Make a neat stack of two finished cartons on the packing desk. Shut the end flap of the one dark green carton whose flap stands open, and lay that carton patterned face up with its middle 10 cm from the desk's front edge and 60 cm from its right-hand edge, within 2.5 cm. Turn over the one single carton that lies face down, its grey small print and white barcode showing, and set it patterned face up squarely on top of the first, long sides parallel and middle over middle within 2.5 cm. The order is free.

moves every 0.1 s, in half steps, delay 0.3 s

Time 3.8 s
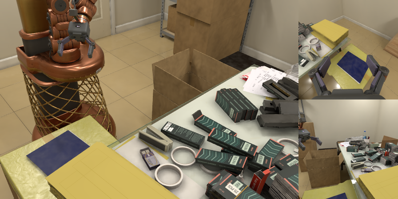C536 R432627485496551414400498504096e427570594

hold
R500496500
R500484500e500484500
R500468500e500466500
R500452500e500454500
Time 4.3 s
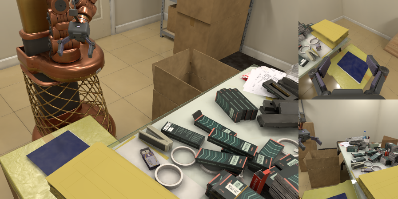C536 R432627485496551414400498504096e427570594

R500446500e496450502
R498450499e497452501
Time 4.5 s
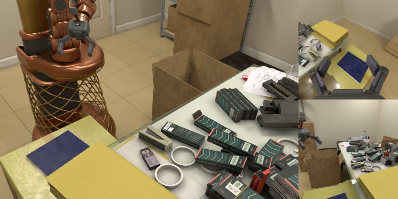C536 R432625485496551414400498504096e427569594

R498454499e500454500
R500456500e500456500
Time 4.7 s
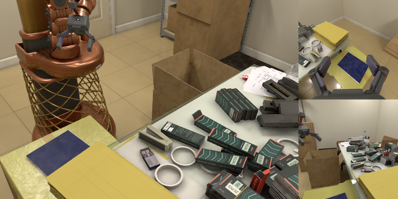C536 R433619485496551414400498504096e427564594

R500456500e499456502
R500458500e500458500
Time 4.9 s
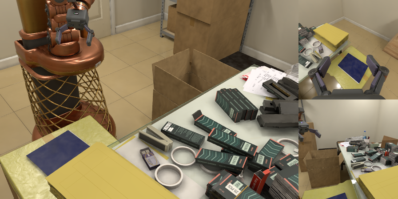C536 R432614485496551414400498504096e427559594

R500466500e504462501
R500480500e507474500
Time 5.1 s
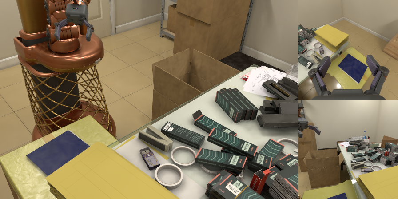C536 R432610485496551414400498504096e427554594

hold
hold
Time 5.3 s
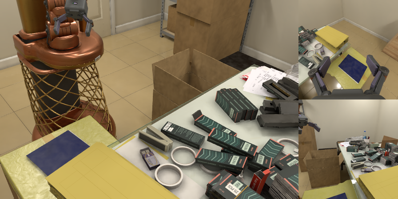C536 R432605485496551414400498504096e427550594

hold
hold
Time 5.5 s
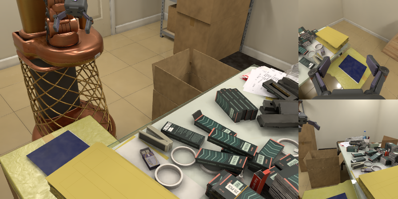C536 R432604485496551414400498504096e427546594

hold
R531516497505496493460
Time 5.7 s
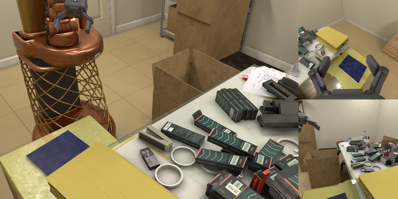C536 R432604485496551414400498504096e428546594

R562534494510492485460
R583546492515490481460
R592548493516488480460
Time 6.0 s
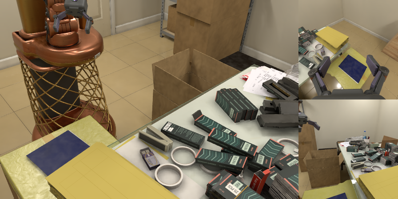C536 R432604485496551414400498504096e428546594

R601550492516488477460
R599552490516488477460
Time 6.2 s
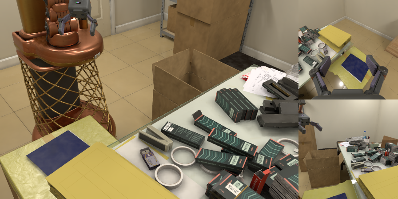C536 R439607485500554416400503501092e428546591

R599552490518490478465
R599550493520492478500
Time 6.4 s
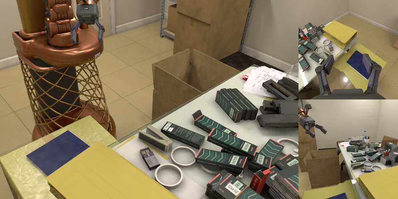C536 R448612484507559419400510498076e429547586

R601550492520494478500
R598548492519496479500
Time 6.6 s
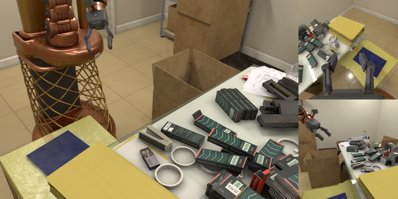C536 R458618483515562423402517495057e431548580

R598552492521498480500
R598550492521500480500
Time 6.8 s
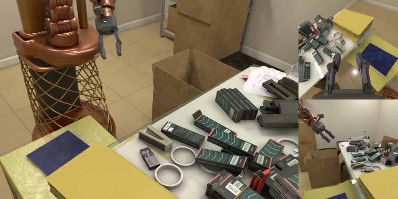C536 R469623482521566428403525495039e433549573

R595554493522504481500
R598550492520506482500
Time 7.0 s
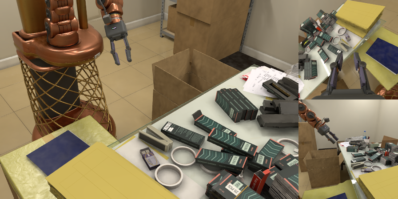C536 R479629481527570433405532496032e436552567

R596554491521510483500
R596554491521512483500
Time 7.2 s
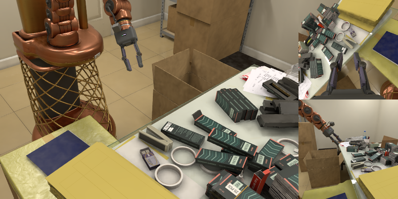C536 R489634480531573439408538499032e440555560

R595556493521516483500
R593556491521518483500
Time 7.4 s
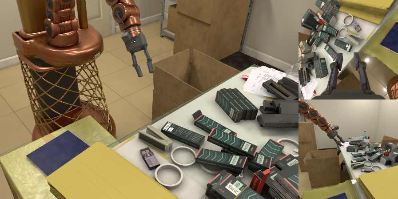C536 R499640480534575443410544504032e446559555

R593558491520518485500
R593560491520520485500
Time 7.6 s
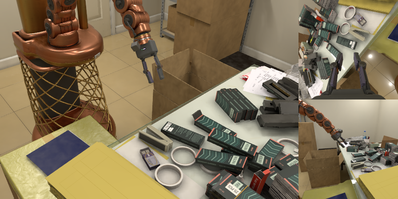C536 R509645479535578448413548512032e452565550

R592560493522522486500
R591558492520522485500
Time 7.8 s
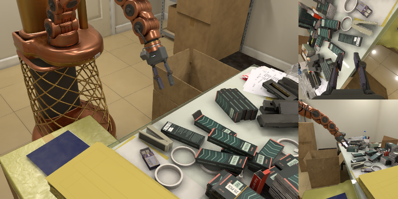C536 R519651478536580452417551522032e459571546

R587556494520520485500
R581552495517520485500
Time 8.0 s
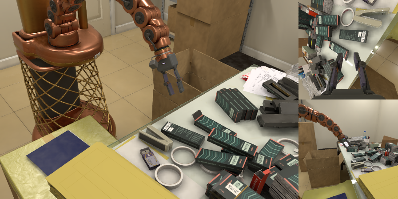C536 R528658477536582455421552531032e466579542

R568546493514518487500
R552538495511516491500
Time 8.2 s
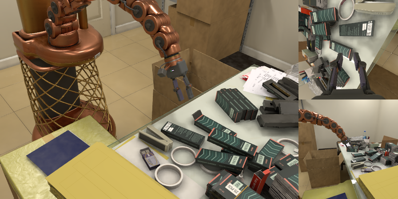C536 R538664476537583459426553542032e472588538

R533520494
R514508497502504497500
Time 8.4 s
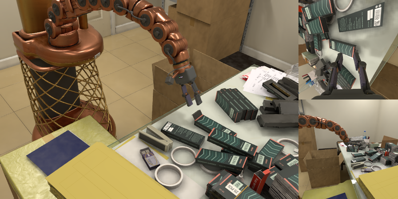C536 R546669476538585462432553551032e478598536

hold
hold
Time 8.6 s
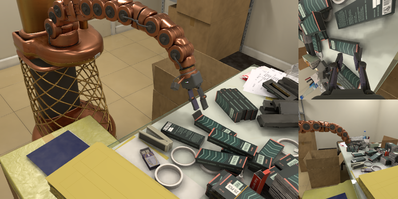C536 R552674475538585464437553557032e482606534

hold
R497516501
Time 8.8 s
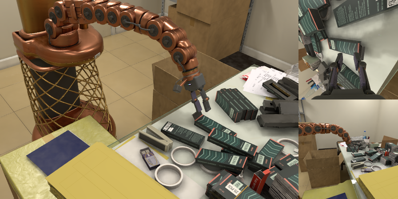C536 R554675475538585464438553558032e483609534

R494530501
R488532506
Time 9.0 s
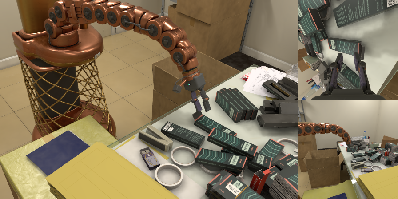C536 R554675475538585464438553559032e483609534

R483524515500502500500
R485520514
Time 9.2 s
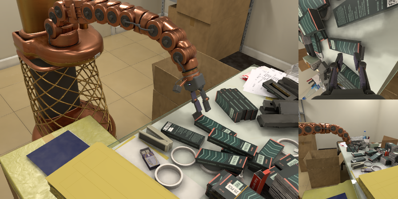C536 R554676475538585464438553558032e483609534

R490524510
R495522504
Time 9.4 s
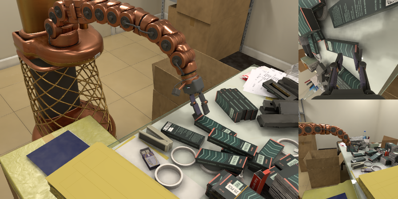C536 R553680475538585464438553559032e483610534

R500522500
R502520497
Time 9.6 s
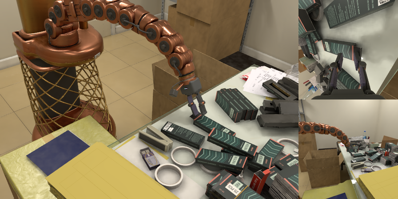C536 R551682477538585463439553559032e482608535

R503516495
R502506497
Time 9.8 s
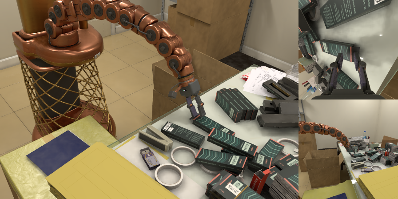C536 R550684478538585463439553559032e482609535

hold
R500498500500500500482
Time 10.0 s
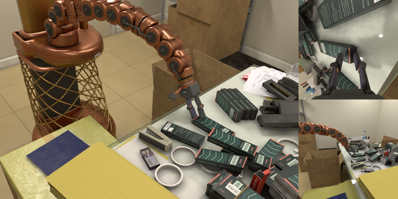C536 R551686477538585463439553559032e482611535

hold
hold
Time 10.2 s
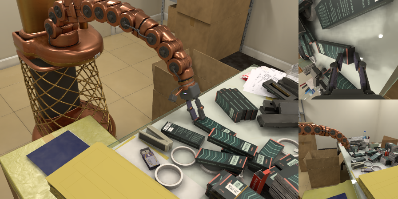C536 R551687477538585464439553559032e483612534

hold
R500504500
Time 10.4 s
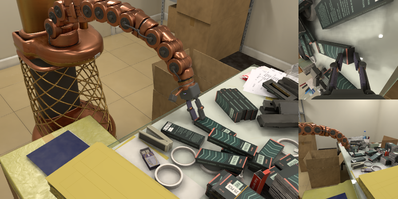C536 R551687477538585464439553559031e483612534

hold
hold
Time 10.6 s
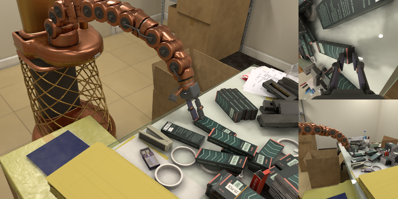C536 R551687477538585463439553559021e483611534

hold
hold
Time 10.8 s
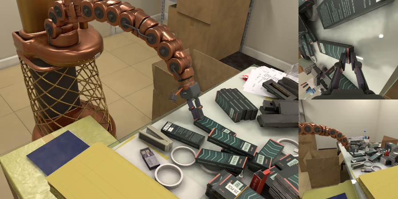C536 R551686477538585463439553559015e482611534

hold
R499506502500500500496
hold
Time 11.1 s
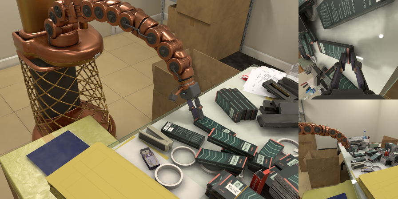C536 R551686477538585463439553559014e482611534

R499506502502500501496
R499506502
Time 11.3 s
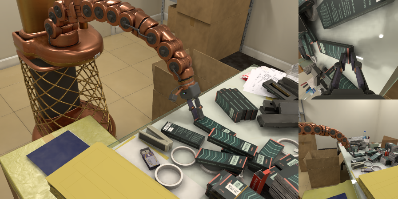C536 R551686477539585463439553559014e482611534

hold
hold
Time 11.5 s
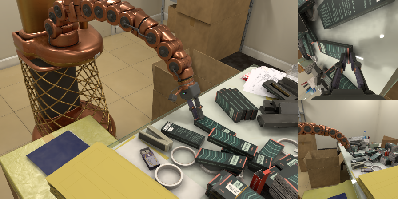C536 R551686477539584463439554558012e482611535

hold
hold
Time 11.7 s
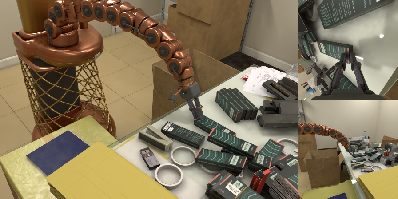C536 R551686477539584463439554559012e482611534

R500484500493488507540
R500466500482476512500
R502462497474466516500
R505480496470462518500
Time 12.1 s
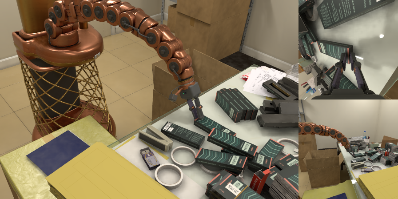C536 R551686477539584463439554558012e482611534

R505494493470460518500
R505496496470460518500e502496511
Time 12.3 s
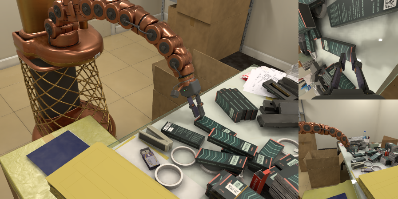C536 R551681477539583460431555547019e482609535

R505494493470460518500
R509494494469460517500
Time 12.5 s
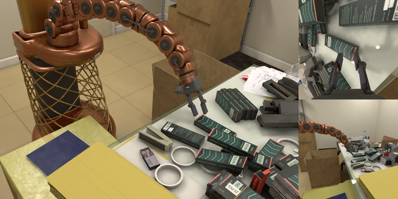C536 R552680476539581456421554530036e482607536

R506496492469462517500
R506498495469462517520
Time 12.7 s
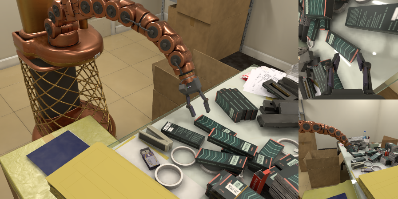C536 R552680476540579454414550512052e482607537

R506498495470460516500
R502502494470460518500
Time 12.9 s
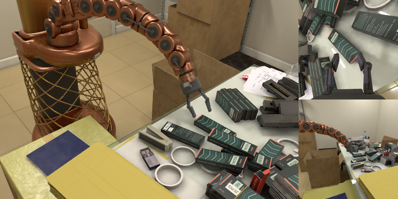C536 R553679475542576451411545494052e482607538

R506502495469460517500
R506502495470460516500
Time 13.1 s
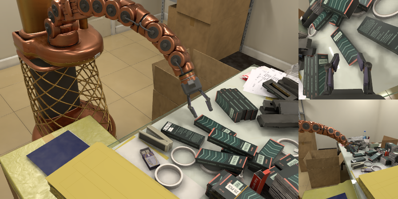C536 R554679474544573448410538477053e482607539

R506502495471460517500
R506502495471462517500
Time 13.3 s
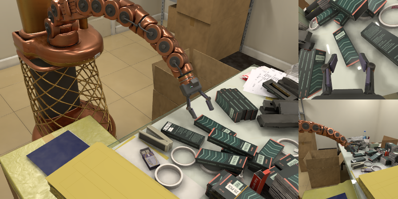C536 R554679474547571447413528460067e481608538

R503504495475470515500
R502504497482478509500
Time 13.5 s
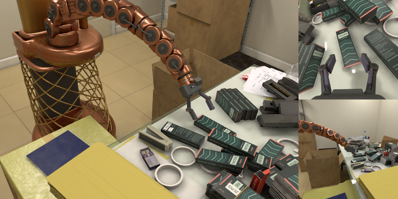C536 R555680473550568447418518445072e480609538

R503502499491488503500
hold
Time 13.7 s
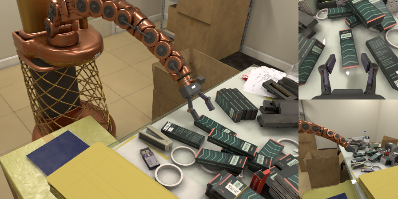C536 R555680472553566447425507434072e479610537

R499500502
hold
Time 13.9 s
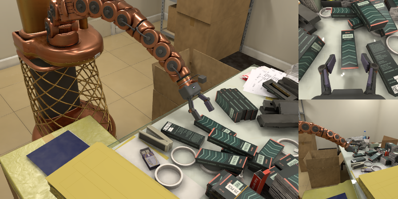C536 R556680472555564447430501429072e478611537

hold
hold
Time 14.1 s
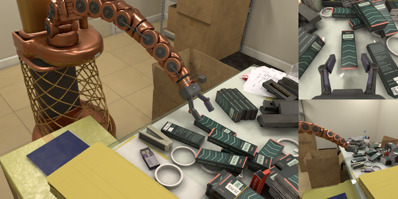C536 R556680472555564447431500428072e478611537

R503514495500500500496
R506528492
R508536488
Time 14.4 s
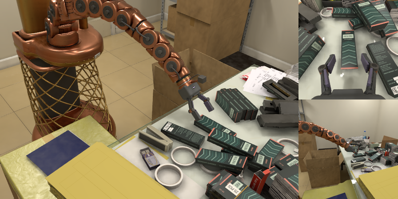C536 R556680472555564447430500428072e478611537

R508532491500498500500
R507522493
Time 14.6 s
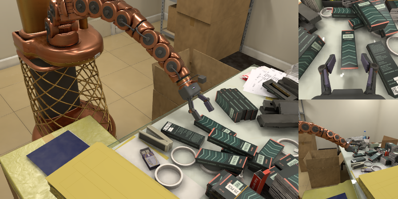C536 R556681472555564447430500428071e478612536

R505512496
hold
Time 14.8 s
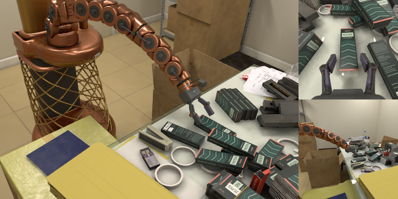C536 R557685471555564447430500428068e479616535

hold
hold
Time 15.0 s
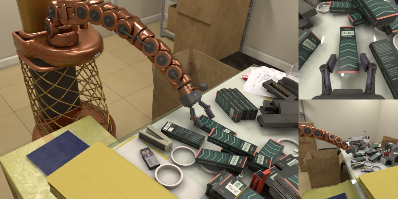C536 R558688470555564447431500428068e479619534

R500502500500500500481
hold
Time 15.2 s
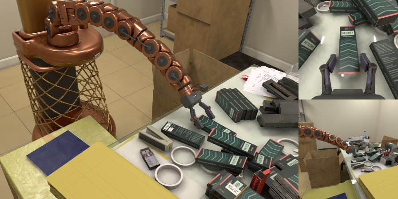C536 R558688470555564447431500428068e479620533

R500500500
hold
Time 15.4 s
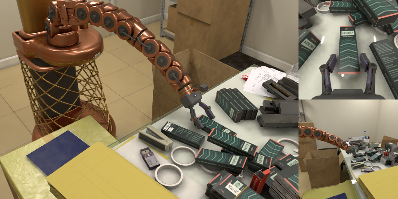C536 R558688470556564447431500428068e479620533

hold
hold
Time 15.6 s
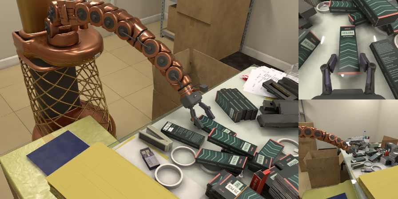C536 R558689470556564447431500428062e479620533

hold
hold
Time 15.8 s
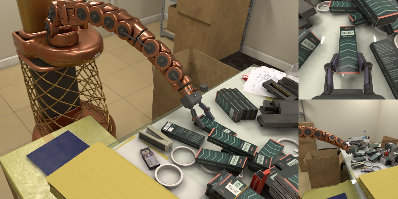C536 R558688470556564447431500428053e479620533

R484486523500502500500
R467474548500504500500
R459474564500508500500
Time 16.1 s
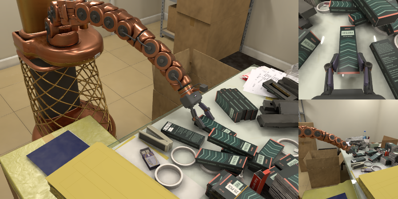C536 R558688470556564447431500428053e479620533

R457494563502510501500e492462568
R456502560502508501500e493470570
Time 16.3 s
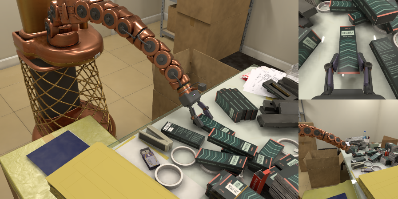C536 R556687473556564447430500428053e479618535

R464506553502506501500e493482563
R467512538502506501500e491498548
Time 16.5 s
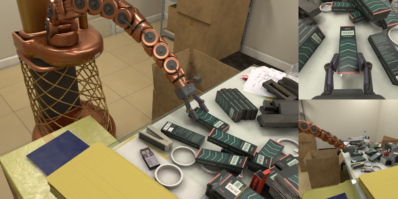C536 R551685479554563445428500430053e477611542

R482518526e491510530
R490516515e494514513
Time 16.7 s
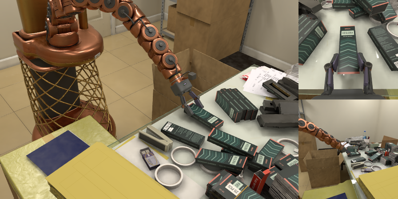C536 R547685486553564443427500432053e477609549

hold
hold
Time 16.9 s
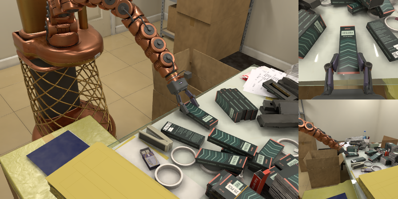C536 R544687489551564443425500433053e475609554

R499502502
hold
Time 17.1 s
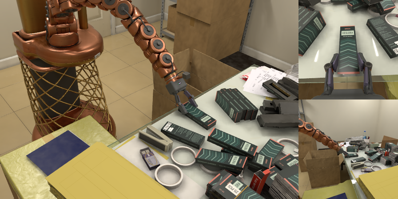C536 R543688491551564443425500434053e475610556

R500502500
hold
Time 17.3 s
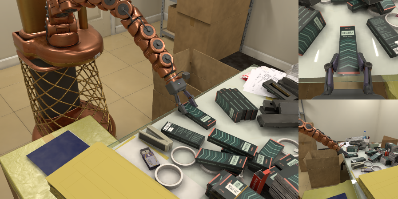C536 R543688491551564443425500433053e474610556

hold
R500502500500500500517
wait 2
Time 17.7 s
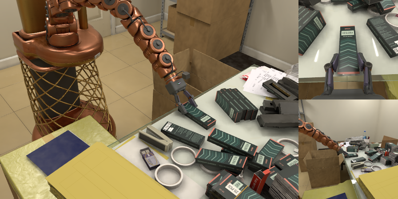C536 R543688491551564443425500433053e474610556

hold
hold
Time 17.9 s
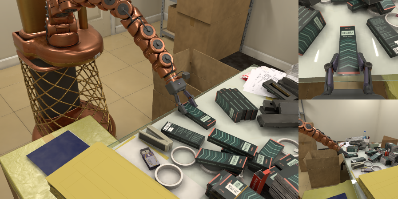C536 R543688491551564443425500433054e474610557

hold
R500490500
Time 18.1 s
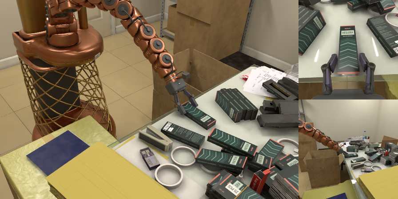C536 R543689491551564443425500433067e474611556

R494462501500498500500
R487438494498494499500
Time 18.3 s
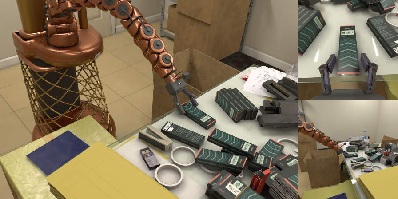C536 R543689491551564443425500433070e474611556

R475442463498488499500
R463460426497482498500
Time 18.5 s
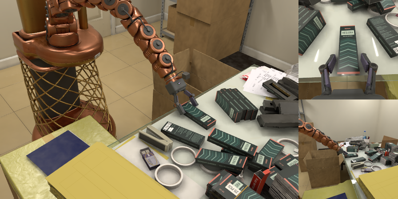C536 R543688491551564443425500433070e474610557

R457482407496478495500
R457494404496476495500
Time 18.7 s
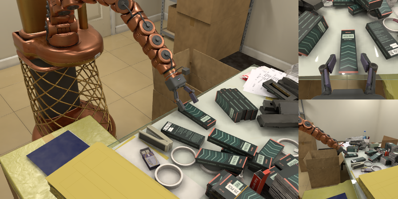C536 R542682491553564444427500432070e475604558

R456502402496476495500
R461506408497476493500
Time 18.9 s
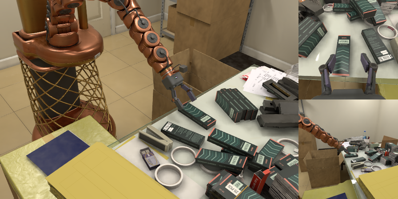C536 R539677483556563446431500428070e471600551

R467510424496480495500
R478506448496486495500
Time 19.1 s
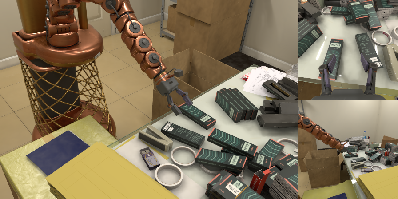C536 R534676474562561450437500422070e465600540

R488502475
hold
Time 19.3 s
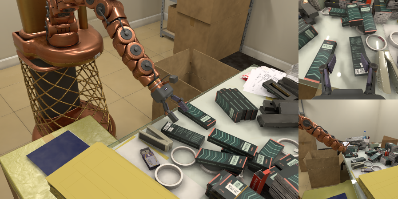C536 R530677464567559455444501417070e458601528

R500502500500500500500
hold
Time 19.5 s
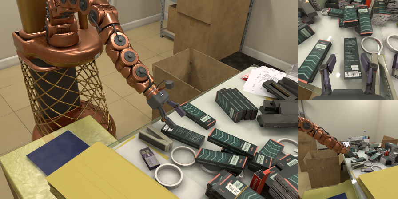C536 R528678458570558458449500414070e454604521

hold
R499518497500500500494
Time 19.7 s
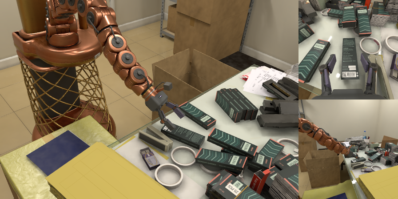C536 R527678457571557459450500414070e453605520

R499536494
R506544492500502500500
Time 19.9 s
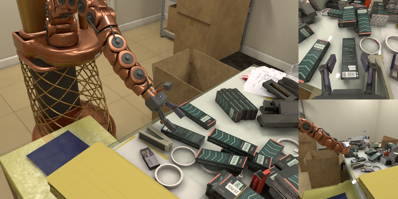C536 R527678457571557459449500414070e453605520

R511536491
R513526492
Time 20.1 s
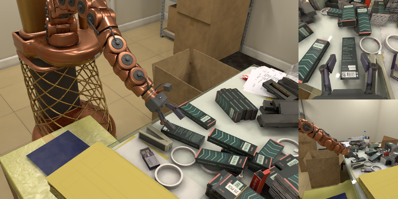C536 R527679457571557459449500414070e453606520

R509518494
R506510499
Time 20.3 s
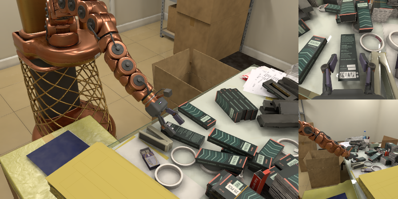C536 R528685456570557458449500414064e453610519

hold
R498500499
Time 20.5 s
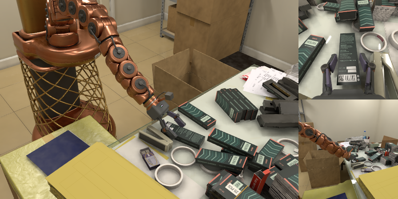C536 R529687455570557458449500414064e454613517

R498500499500500500485
hold
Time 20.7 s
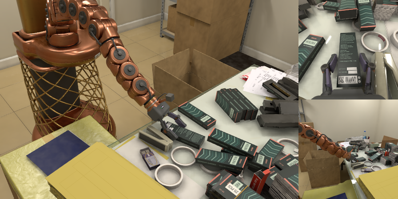C536 R529689455571557458449500414064e454614517

hold
hold
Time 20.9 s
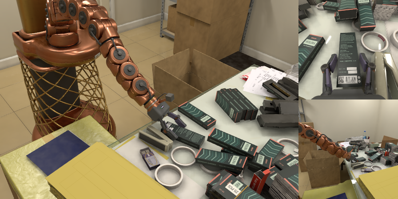C536 R529689455570557458449500414064e454615517

hold
hold
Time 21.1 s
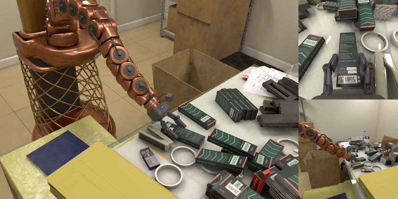C536 R529689455571557458449500414055e454615517

hold
hold
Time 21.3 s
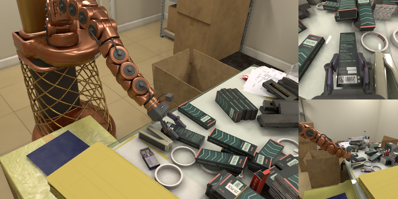C536 R529689455571557458449500414053e454615517

R488486521500502500500
R474472541500506500500
R465476551500510500500e509454564
R464492553502510501500e512466571
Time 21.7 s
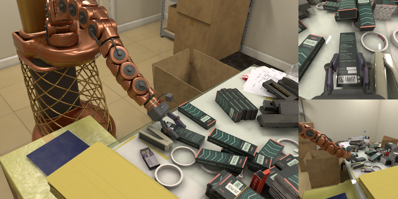C536 R529689455571557458449500414053e454615517

R460502558502512501500e519476579
R454502560502514501500e521484592
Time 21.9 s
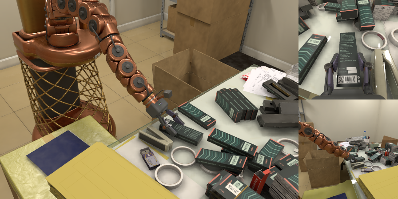C536 R527686459570557456447500415053e454611522

R457504563502516501500e527494601
R464506548499512502500e524500577
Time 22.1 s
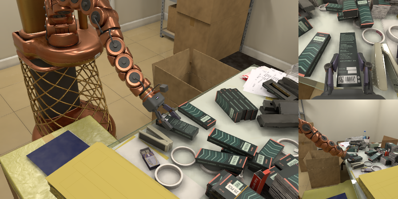C536 R523685465568557454444500417053e455607530

R476514532499508502500
R489516519
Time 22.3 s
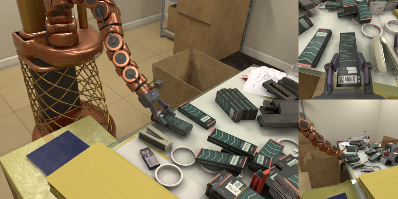C536 R518685471566557451440501420053e457606539

R492518512
hold
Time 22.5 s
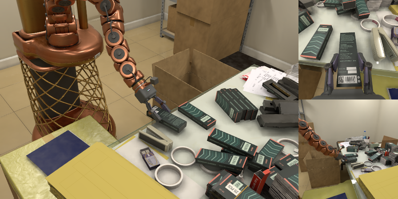C536 R514686476563557447436500423053e460606548

hold
Re499488487
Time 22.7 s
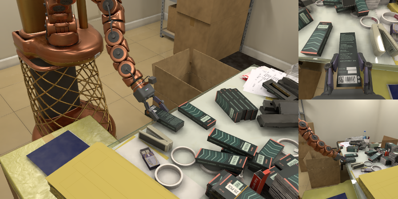C536 R513687479562557446435500424053e461607551

hold
hold
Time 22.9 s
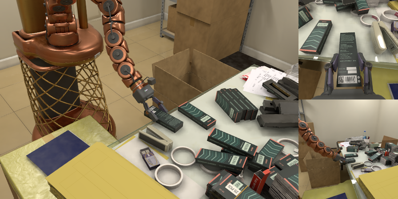C536 R512689479562557447435500424053e461608551

R500502500500500500519
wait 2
Re504490488
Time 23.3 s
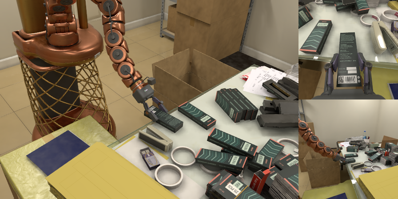C536 R512689479562557447435500424053e461608551

hold
hold
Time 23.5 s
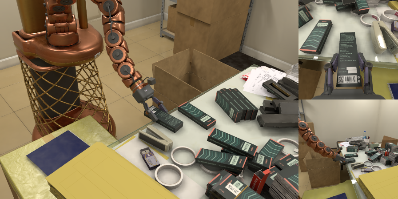C536 R512689479562557447435500424056e461608551

R498498506495500494500
R491500513486500481500
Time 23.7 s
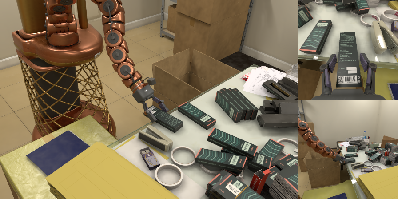C536 R512689479562557447435500424071e461607551

R483502517476498471500e508560530
R476502517469500464500
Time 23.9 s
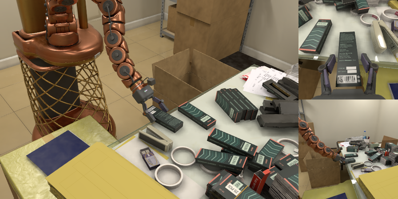C536 R512689479562557447435500424072e461607550

R476502517465500459500
R479508517465500459500
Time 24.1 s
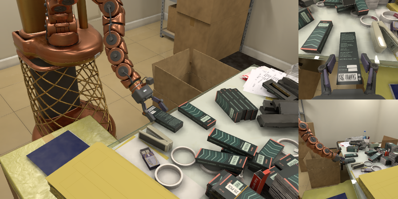C536 R511689481565551444435501424072e462611554

R483514510469502464500
R491516506473500472500
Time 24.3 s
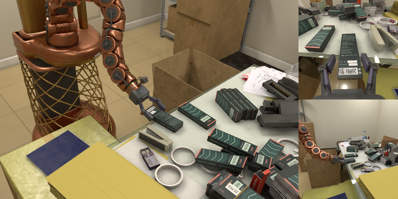C536 R509689483571537440435501424072e463618556

R497512501482500480500
R497508498
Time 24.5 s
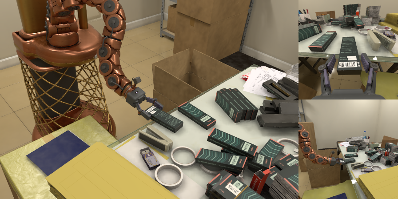C536 R507690484575519437435501424072e463628557

hold
hold
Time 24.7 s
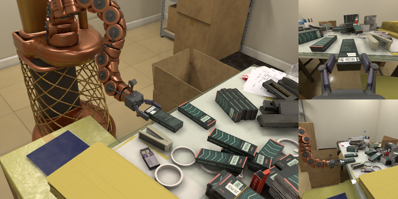C536 R506691485576506435435500424072e463636555

R499502502
hold
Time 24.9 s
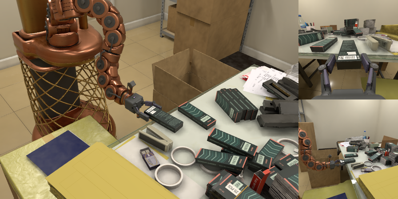C536 R506692485576500435435500424072e462640553

hold
hold
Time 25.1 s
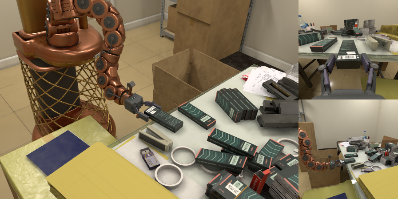C536 R506692485576500435435500424072e462640553

R500500500500500500477
hold
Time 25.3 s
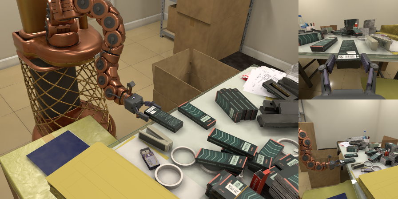C536 R506692485576500435435500424072e462640553

hold
hold
hold
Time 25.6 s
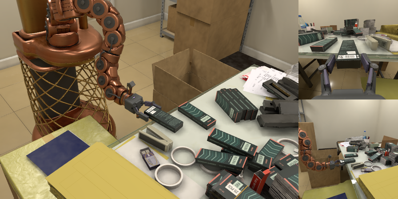C536 R506692485576500435435500424070e462640553

hold
hold
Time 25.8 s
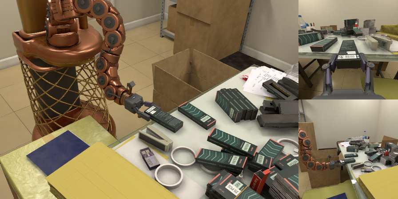C536 R506692485576500435435500424056e462640553

hold
R500490500505500496500
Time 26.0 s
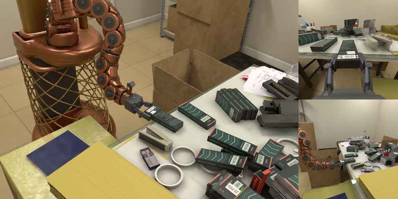C536 R506692485576500435435500424053e462640553

R503468499514500487500
R507458500526502477500e514460507
R513462502539502464500e514462500
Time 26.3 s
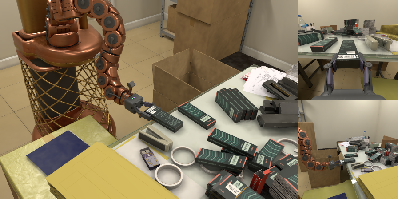C536 R506692485576500435435501424053e462640553

R515470503548504455500
R517476504552504453500
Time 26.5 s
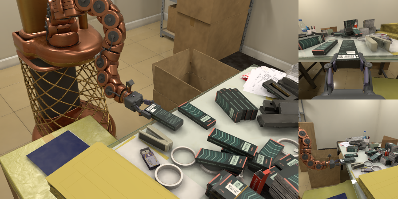C536 R506688485576500435435509424053e463638554

R519478504552502453500e509466484
R521480505552502453500
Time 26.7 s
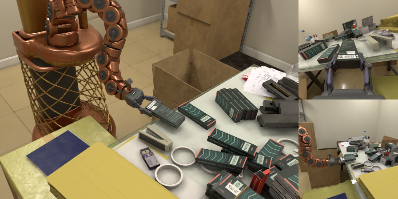C536 R507685485575500434437530428053e464634554

R523482506552502453500
R529482508552502453500
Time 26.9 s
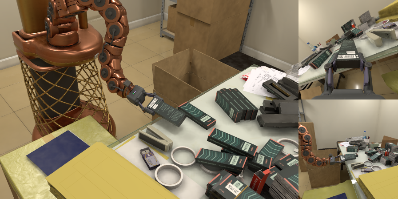C536 R509682486574499433444553437053e466630553

R532484507552502453500
R534486507550502452500
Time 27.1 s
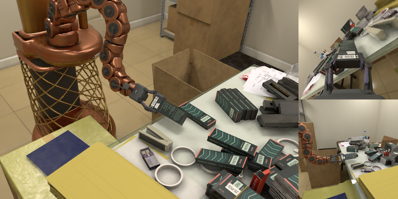C536 R511680486574499432454573449053e466627551

R536490508550504452500
R539490507550504452500e502488487
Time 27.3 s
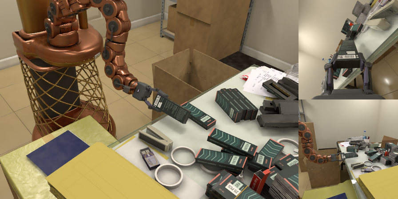C536 R514678487573500432468588465053e467624550

R540490508548502451500
R539492507548502451500
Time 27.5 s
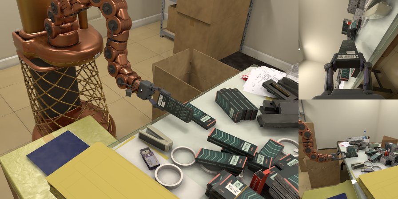C536 R518677488572500431484597482053e467622549

R539496510548502451500
R539500510548502451500
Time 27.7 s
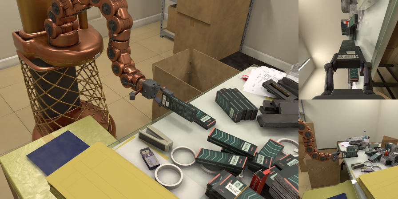C536 R522677489571500430501600501053e468621548

R536504511548502451500
R533506508548502451500
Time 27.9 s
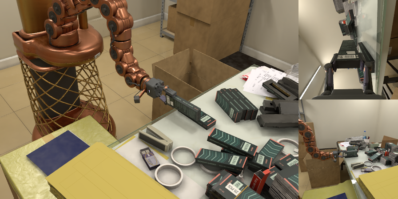C536 R527676489570499429519596518053e469620547

R532506507548502451500
R527506507550502449500
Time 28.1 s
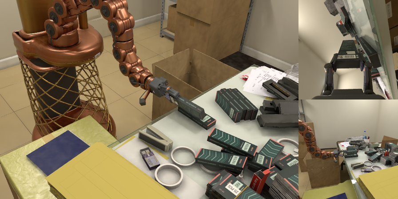C536 R531676490570499428536587534053e470620547

R524508507548502448500
R521512505548504448500
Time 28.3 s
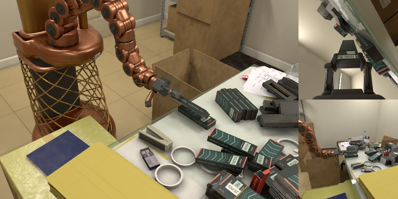C536 R534677491569499428551572548053e471622547

R519512504545504453500
R517510504540502457500
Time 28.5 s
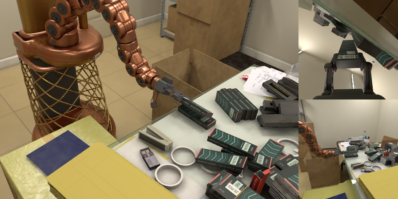C536 R537677492568500427563551559053e472623547

R511514505530502467500
R505520503518502481500
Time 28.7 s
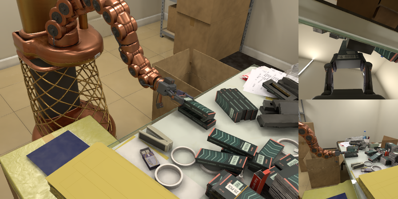C536 R539679492567500426571528564053e473625548

R502520501508500491500
R503518499
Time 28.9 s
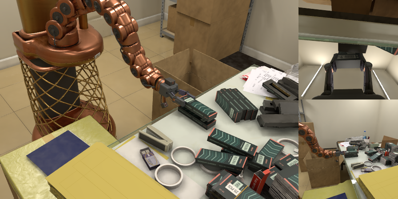C536 R541680493567500425574508566053e474627549

R500512500
hold
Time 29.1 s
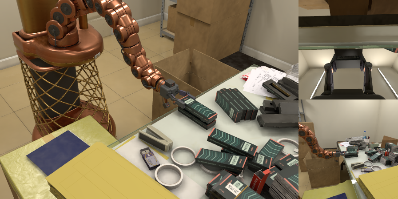C536 R541682493566500425575501566053e474629550

R500500500
hold
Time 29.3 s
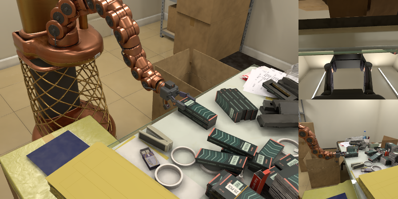C536 R542684493567500425575500567053e475630551

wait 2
R500500500500500500521
hold
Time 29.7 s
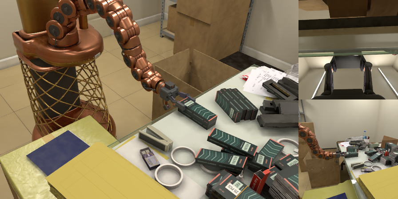C536 R542684493567500425575500567053e475631551

hold
hold
hold
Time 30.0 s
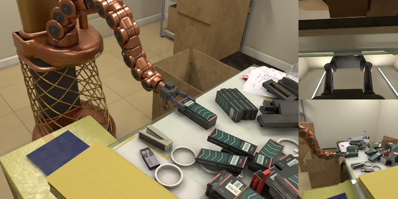C536 R542684493566500425575500566053e475631551

hold
R493490507
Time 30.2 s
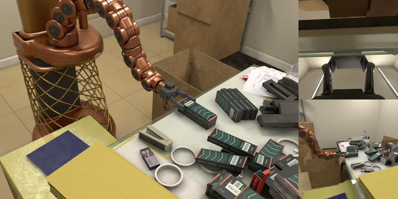C536 R542684493567500425575500567061e475631551

R481474521
R471456531507500505500
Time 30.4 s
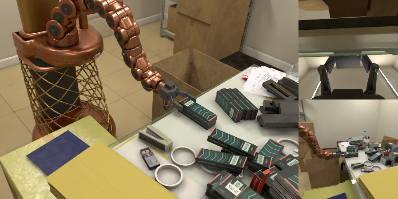C536 R542684493567500425575500567074e475631551

R471446536514500512500
R472432530519500515500
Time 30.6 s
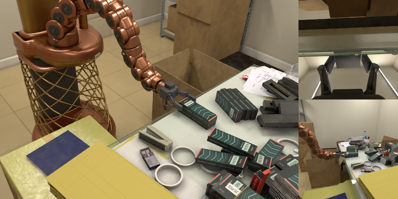C536 R541684494566500425575500566074e475630551

R475434529521500519500
R478440521519500518500e476388527
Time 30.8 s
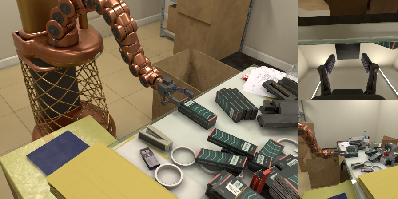C536 R538680497566502425575500566074e471625550

R485456519517500514500
R489472512510500510500
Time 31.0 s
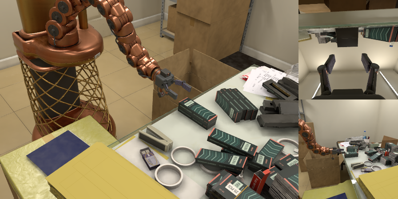C536 R535673500566510426575500566074e466613551

hold
hold
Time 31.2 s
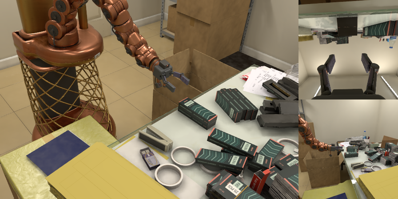C536 R533666503565519426575500566074e463602553

hold
hold
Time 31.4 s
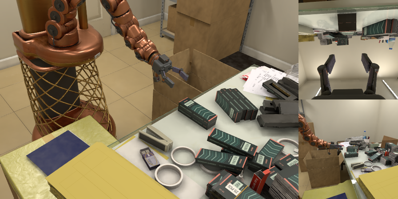C536 R532663504564525427575500566074e462596555

hold
hold
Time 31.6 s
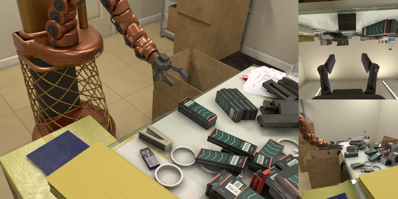C536 R532663504564526428575500566074e462595555

hold
hold
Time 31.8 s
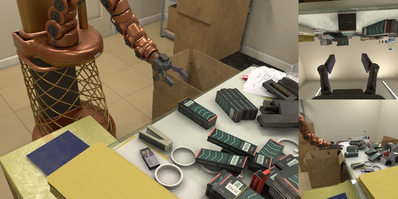C536 R532663504564525427575500566074e462595555

hold
hold
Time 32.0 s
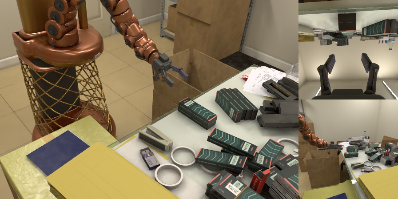C536 R532663504564525427575500566074e462595555

hold
hold
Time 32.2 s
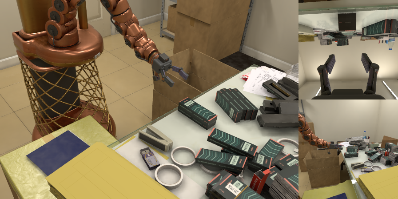C536 R532663504564525427575500566074e462595555

done
